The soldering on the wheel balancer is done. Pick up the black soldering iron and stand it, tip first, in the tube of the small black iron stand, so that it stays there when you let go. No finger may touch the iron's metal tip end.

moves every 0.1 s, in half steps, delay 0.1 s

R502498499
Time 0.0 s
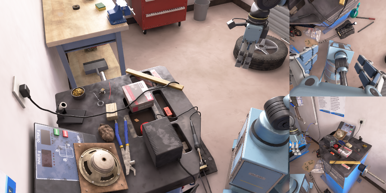C546 R595637429500600500542500591120

R492498488500496500500
R477498473500492500500
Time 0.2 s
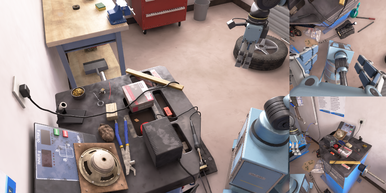C546 R595637429500600500542500591120

R462500461498478501500
R455500455496462500500
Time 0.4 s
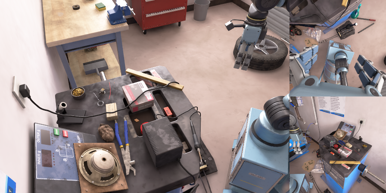C546 R592637426501600500539500592120

R453500451494448501500
R453502451492442502460
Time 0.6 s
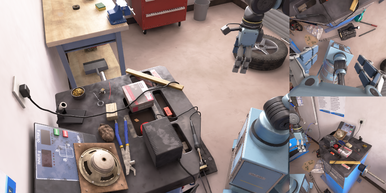C546 R587637422501600498524502597120

R454504453491440504460
R455504455491440504460
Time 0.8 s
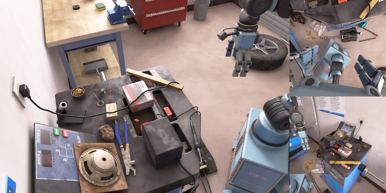C546 R582638417501600496503504600120

R457504456491440504500
R455506455492440506500
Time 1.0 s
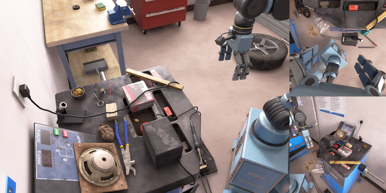C546 R577638412501600493481507598120

R456506454490442507500
R456508454490442507460
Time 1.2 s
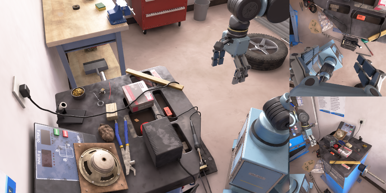C546 R573639408501599490460509591110

R456510454491440509460
R455512455491440509467
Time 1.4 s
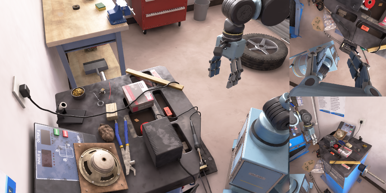C546 R568640403501599487442512581072

R457514456492442511500
R457516456492442511500
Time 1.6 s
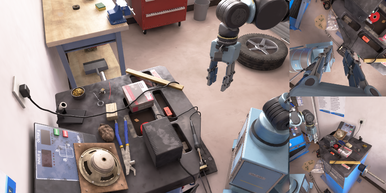C546 R563642399502599484426512566045

R460518457493440512500
R456524459493440512500
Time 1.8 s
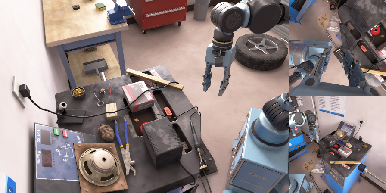C546 R559643394501598481413510549045

R461526459495440513500
R459532460497442512500
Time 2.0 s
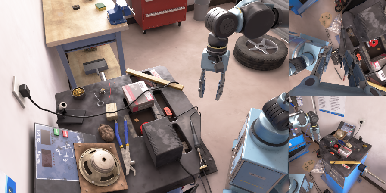C546 R554646390501598479405507529045

R462542461499450512500
R459556460500462509500
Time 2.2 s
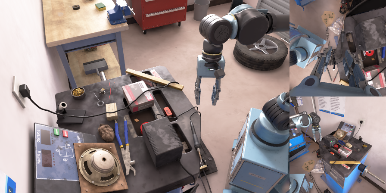C546 R550650386501598479400503509045

R469556466500476504500
R479548479499490503500
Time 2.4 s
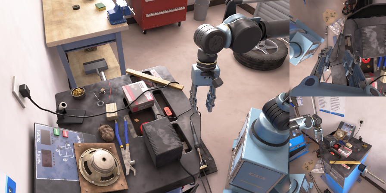C546 R546656382501598479400501497045

R493530490
hold
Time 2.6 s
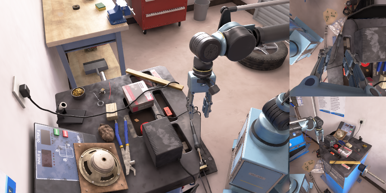C546 R544661381502598479400500494045

R501500497
hold
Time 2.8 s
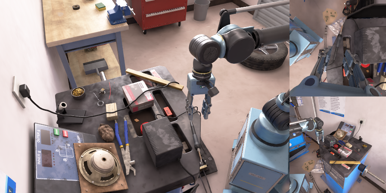C546 R544662381501598479400500494045

hold
hold
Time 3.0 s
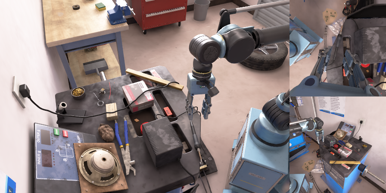C546 R544662381501598479400500495045

hold
hold
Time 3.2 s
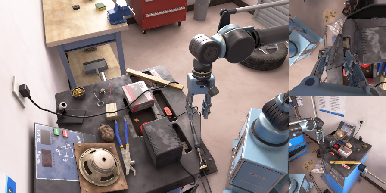C546 R544662381501598479400500495045

R504496498
hold
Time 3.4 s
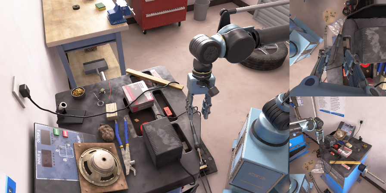C546 R544662381501598479400500495045

hold
R503498496
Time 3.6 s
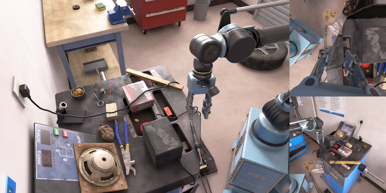C546 R544661381501598479400500495045

hold
R502502495
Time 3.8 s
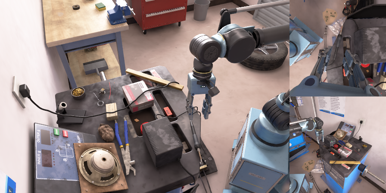C546 R544661380501598479400500495045

R503516488
R504536476
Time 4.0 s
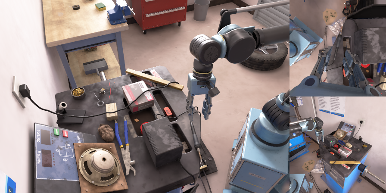C546 R544662380501598479400500495045

R504556467
R502568466
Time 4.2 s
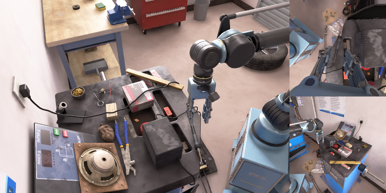C546 R544667377501598479400500495045

R502574472
R503572483
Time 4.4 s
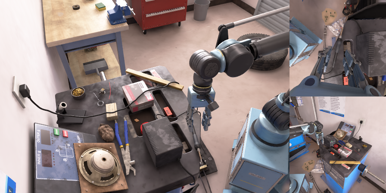C546 R544674374501598479400500495045

R502560490
R502548495
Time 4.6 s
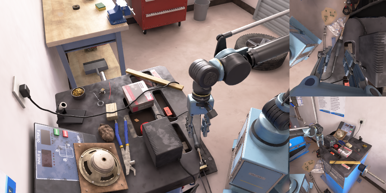C546 R545682373501598479400500495045

R503536496
R504526498
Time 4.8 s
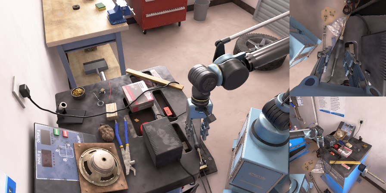C546 R545687372501598479400500495045

R502512499
hold
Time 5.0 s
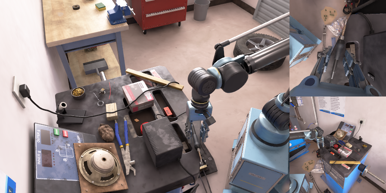C546 R545689372501598478400500495045

hold
hold
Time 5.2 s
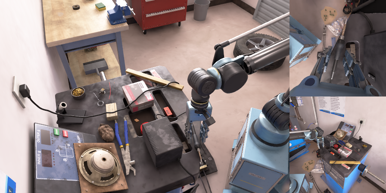C546 R545689372501598479400500495045

hold
R504498498500500500460
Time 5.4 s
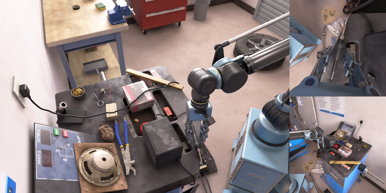C546 R545689372501598479400500495045

R502498499500500500460
R502498499500500500460
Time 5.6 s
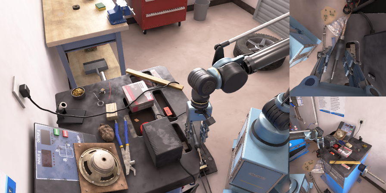C546 R545689372501598478400500495041

R502498499500500500467
hold
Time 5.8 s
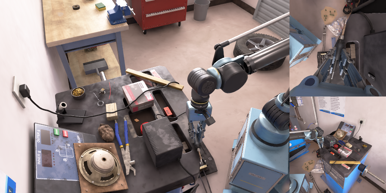C546 R545689372501598478400500495017

hold
hold
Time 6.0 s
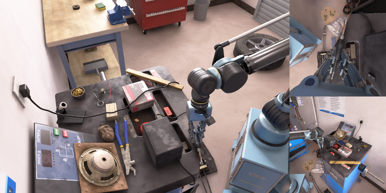C546 R545689372501598478400500495017

hold
R501472497
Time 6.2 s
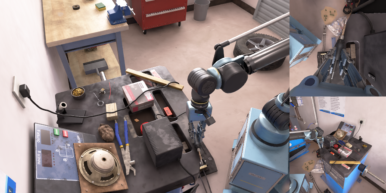C546 R545689372501598478400500495017

R501444497
R502410499502504499500
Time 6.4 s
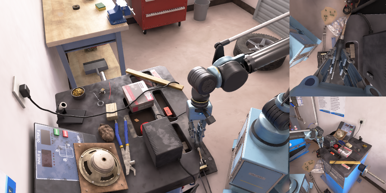C546 R544686372501598478400500495017

R498390501502508499500
R489378505500524496500
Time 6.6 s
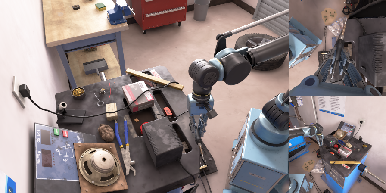C546 R544676373501598479400501496017

R479382512500542491500
R467398520499556489500
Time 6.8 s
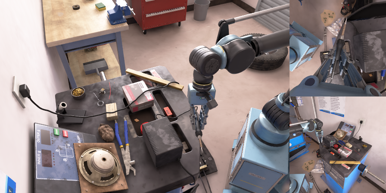C546 R543664373501598479400503506017

R456416525500562487500
R446434532500564487500
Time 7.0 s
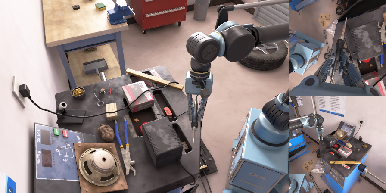C546 R539654376501598479404507526017

R437446536498564486500
R432460543492564488500
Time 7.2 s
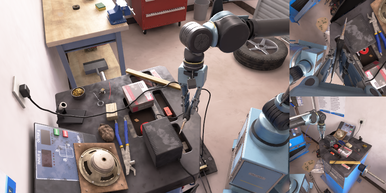C546 R534648379502598479412512547017

R426472544486564489500
R427482543478562490500
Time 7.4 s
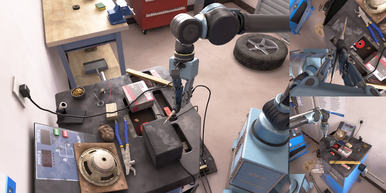C546 R526644383501597475425517564017

R426488541472558491500
R431494541467556491500
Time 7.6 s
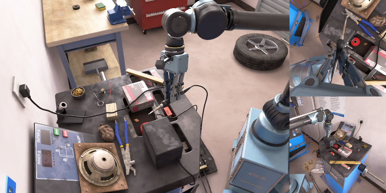C546 R518643388498594467442526577017

R432496539463554491500
R436494537459550488500
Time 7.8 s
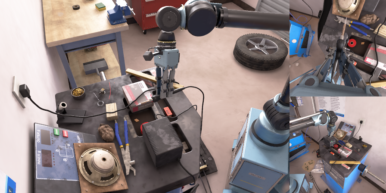C546 R511642392494590457459537583017

R436494537457548485500
R434496538456546481500
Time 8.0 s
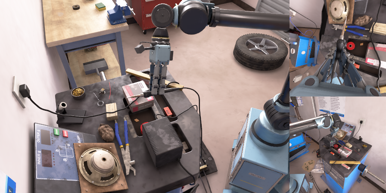C546 R504642395490583445475551582017

R436496537455544479500
R436494537454540477500
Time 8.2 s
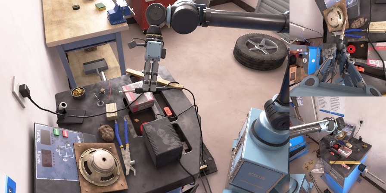C546 R497642399486574435492565576017

R436494537452538474500
R434494538451534472500
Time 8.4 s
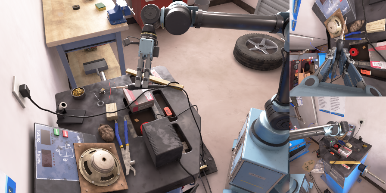C546 R490641403482564426508576564017

R432494534451532470500
R432496530450528468500
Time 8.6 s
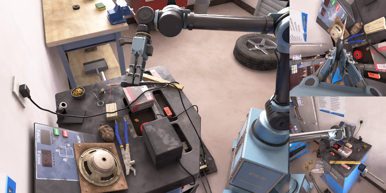C546 R483641407479553418524584548017

R430496524449524467500
R426498521448522465500
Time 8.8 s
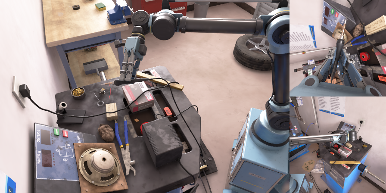C546 R476640410477541412538588530017

R425498515449518462500
R423500510450516459500
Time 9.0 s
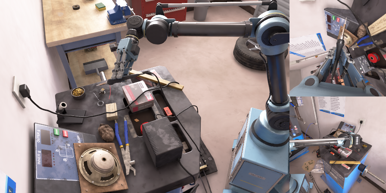C546 R468640412474527407551585511017

R418502503453512456500
R406506493460508457500
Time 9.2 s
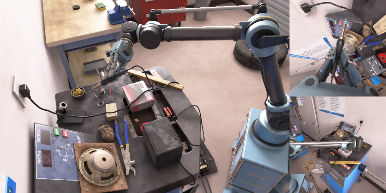C546 R460640413473515405563577494017

R398508484466506461500
R401510473478504473500
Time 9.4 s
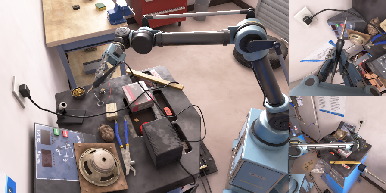C546 R450641412473507404574565484017

R413508470489502485500
R433506470497502495500
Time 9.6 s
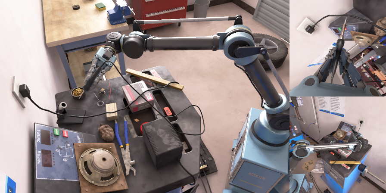C546 R440643410473503404580557479017

R451506476
R475502485
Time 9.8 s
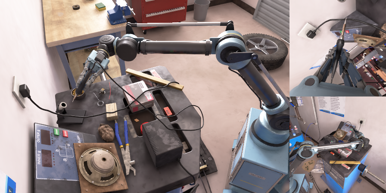C546 R433643407473503404581555479017

hold
hold
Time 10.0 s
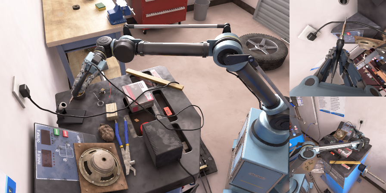C546 R431644406472503404580556478017

R504496498
hold
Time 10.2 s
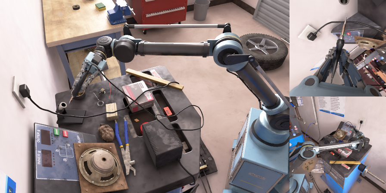C546 R431644406472503404580556478017

hold
R500496500
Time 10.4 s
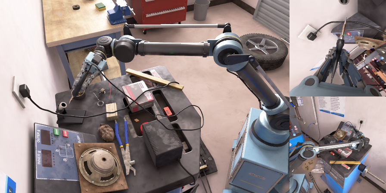C546 R431644406472503404580556478017

R493494503
R485494509
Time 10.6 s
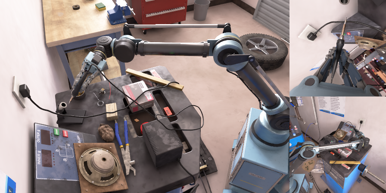C546 R431644406472503404580556478017

R481496511
R482500508
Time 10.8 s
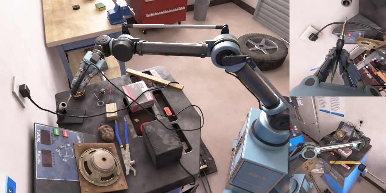C546 R428644407472503404580556478017

R485502505
R488504503
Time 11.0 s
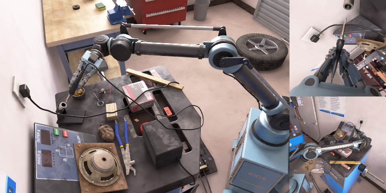C546 R427644408472503404580556478017

R492506502
R491508500
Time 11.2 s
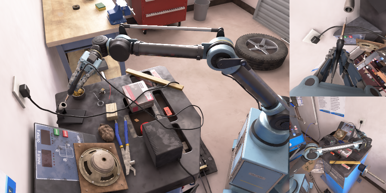C546 R425645408472503404580556478017

R491508500
R493508499
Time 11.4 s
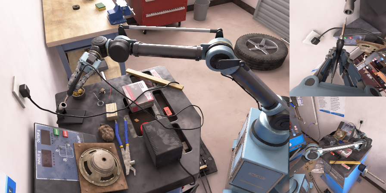C546 R424646409472503404580556478017

R496508500
R496510500
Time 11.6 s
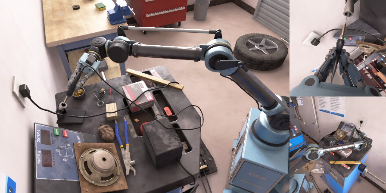C546 R423647409472503404580556478017

R496510500
R493510499499500503500
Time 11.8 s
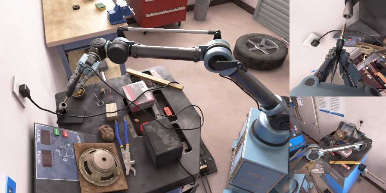C546 R423648409472503404580556478017

R491512500
R491514500
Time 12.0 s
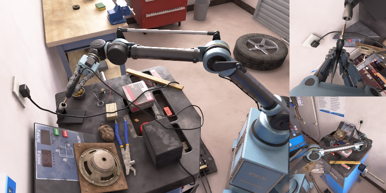C546 R422650409472502404579557478017

R491516500501500502500
R490516498
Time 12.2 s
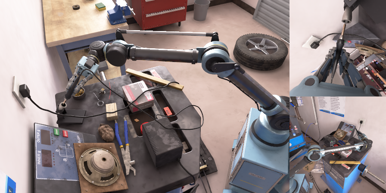C546 R421652409472502404579557478017

R488518499501500502500
R487516500
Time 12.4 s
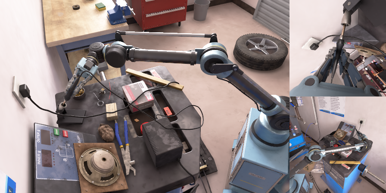C546 R419654409472502404579557478017

R487516500
R487514500
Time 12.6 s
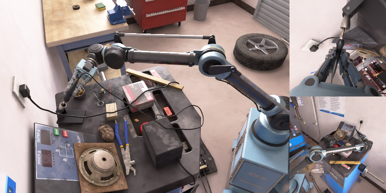C546 R418656409472502404579558478017

R487516500
R487514501
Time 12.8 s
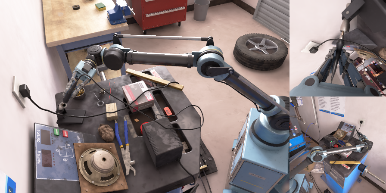C546 R416658409472502404579558478017

R489514501499502503500
R491514500500502504500
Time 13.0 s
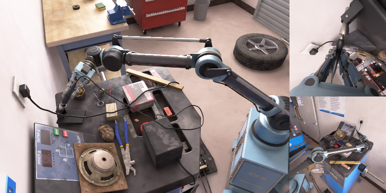C546 R415659409472502404579557478017

R495510498
R496508500501500502500
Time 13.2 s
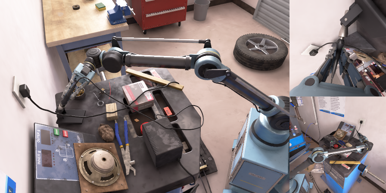C546 R414661409471502404578559478017

hold
hold
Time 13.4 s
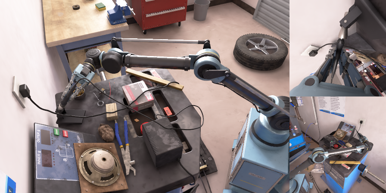C546 R413662409471502404578559478017

hold
hold
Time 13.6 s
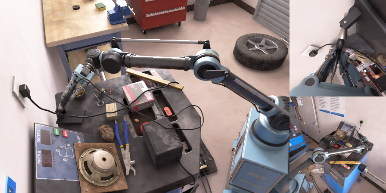C546 R413662409471502404577559478017

hold
hold
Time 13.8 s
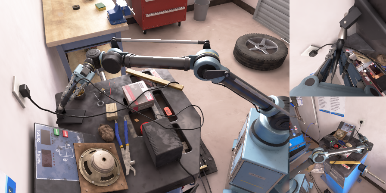C546 R413662409471502404577559478017

R501496497500500500533
hold
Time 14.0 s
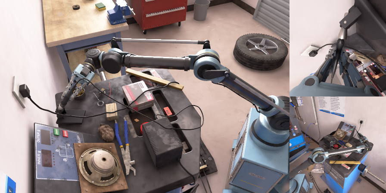C546 R413662409471502404577559478017

hold
hold
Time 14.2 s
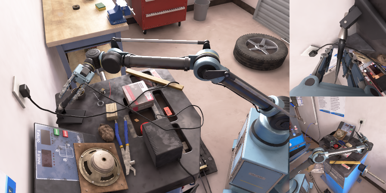C546 R413662409472502404578559478048

hold
hold
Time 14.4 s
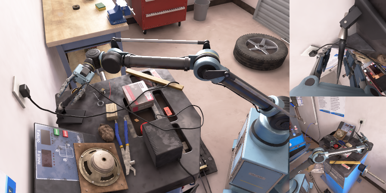C546 R413662409471502404578559478050

R506498508
R511498524
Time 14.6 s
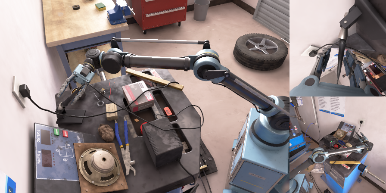C546 R413662409471502404578559478050

R516496543
R519494560
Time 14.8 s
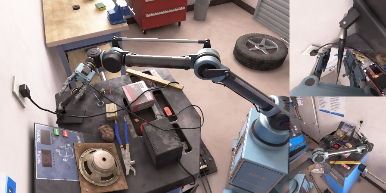C546 R414662412471502404578559478050

R522486571500502500540
R525474577500502500540
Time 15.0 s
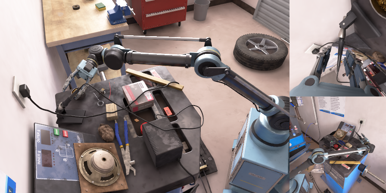C546 R416662419471502404577559478050

R525460572500502500540
R522448569500502500540
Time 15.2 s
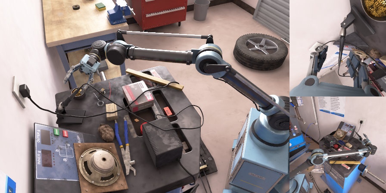C546 R418659427470502405577559477084

R519440555500502500527
R516440543
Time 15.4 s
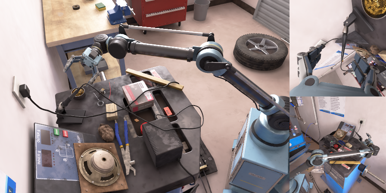C546 R420654434470502405577559476113

R513450532500502500500
R511462524
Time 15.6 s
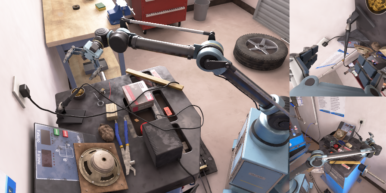C546 R421648438469502405577559476120

R508474512
hold
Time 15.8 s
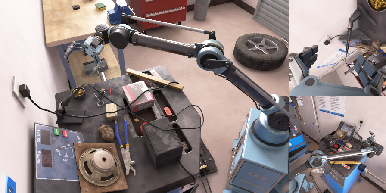C546 R422645440469502405577559476120

hold
hold
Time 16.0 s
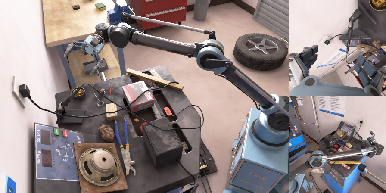C546 R422644440469502405577559476120

R502496499
hold
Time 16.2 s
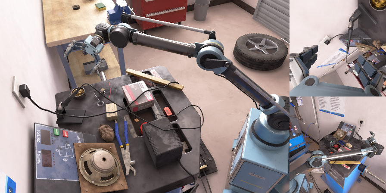C546 R422644440469502405577559476120

hold
hold
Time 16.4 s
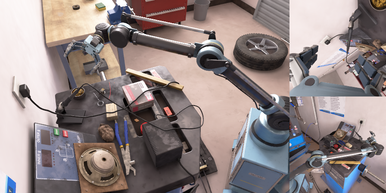C546 R422644440469502405577559476120

hold
hold
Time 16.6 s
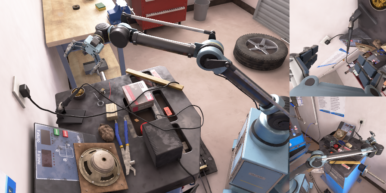C546 R422644440469502405577559476120

hold
hold
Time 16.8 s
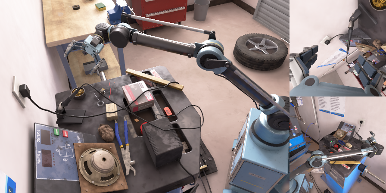C546 R422644440469502405577559476120

hold
hold
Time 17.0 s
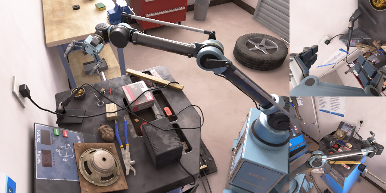C546 R422644440469502405577559476120

hold
hold
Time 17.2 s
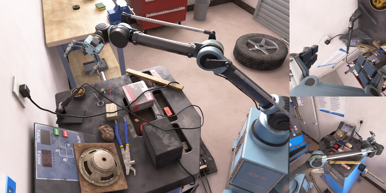C546 R422644440469502405577559476120

done
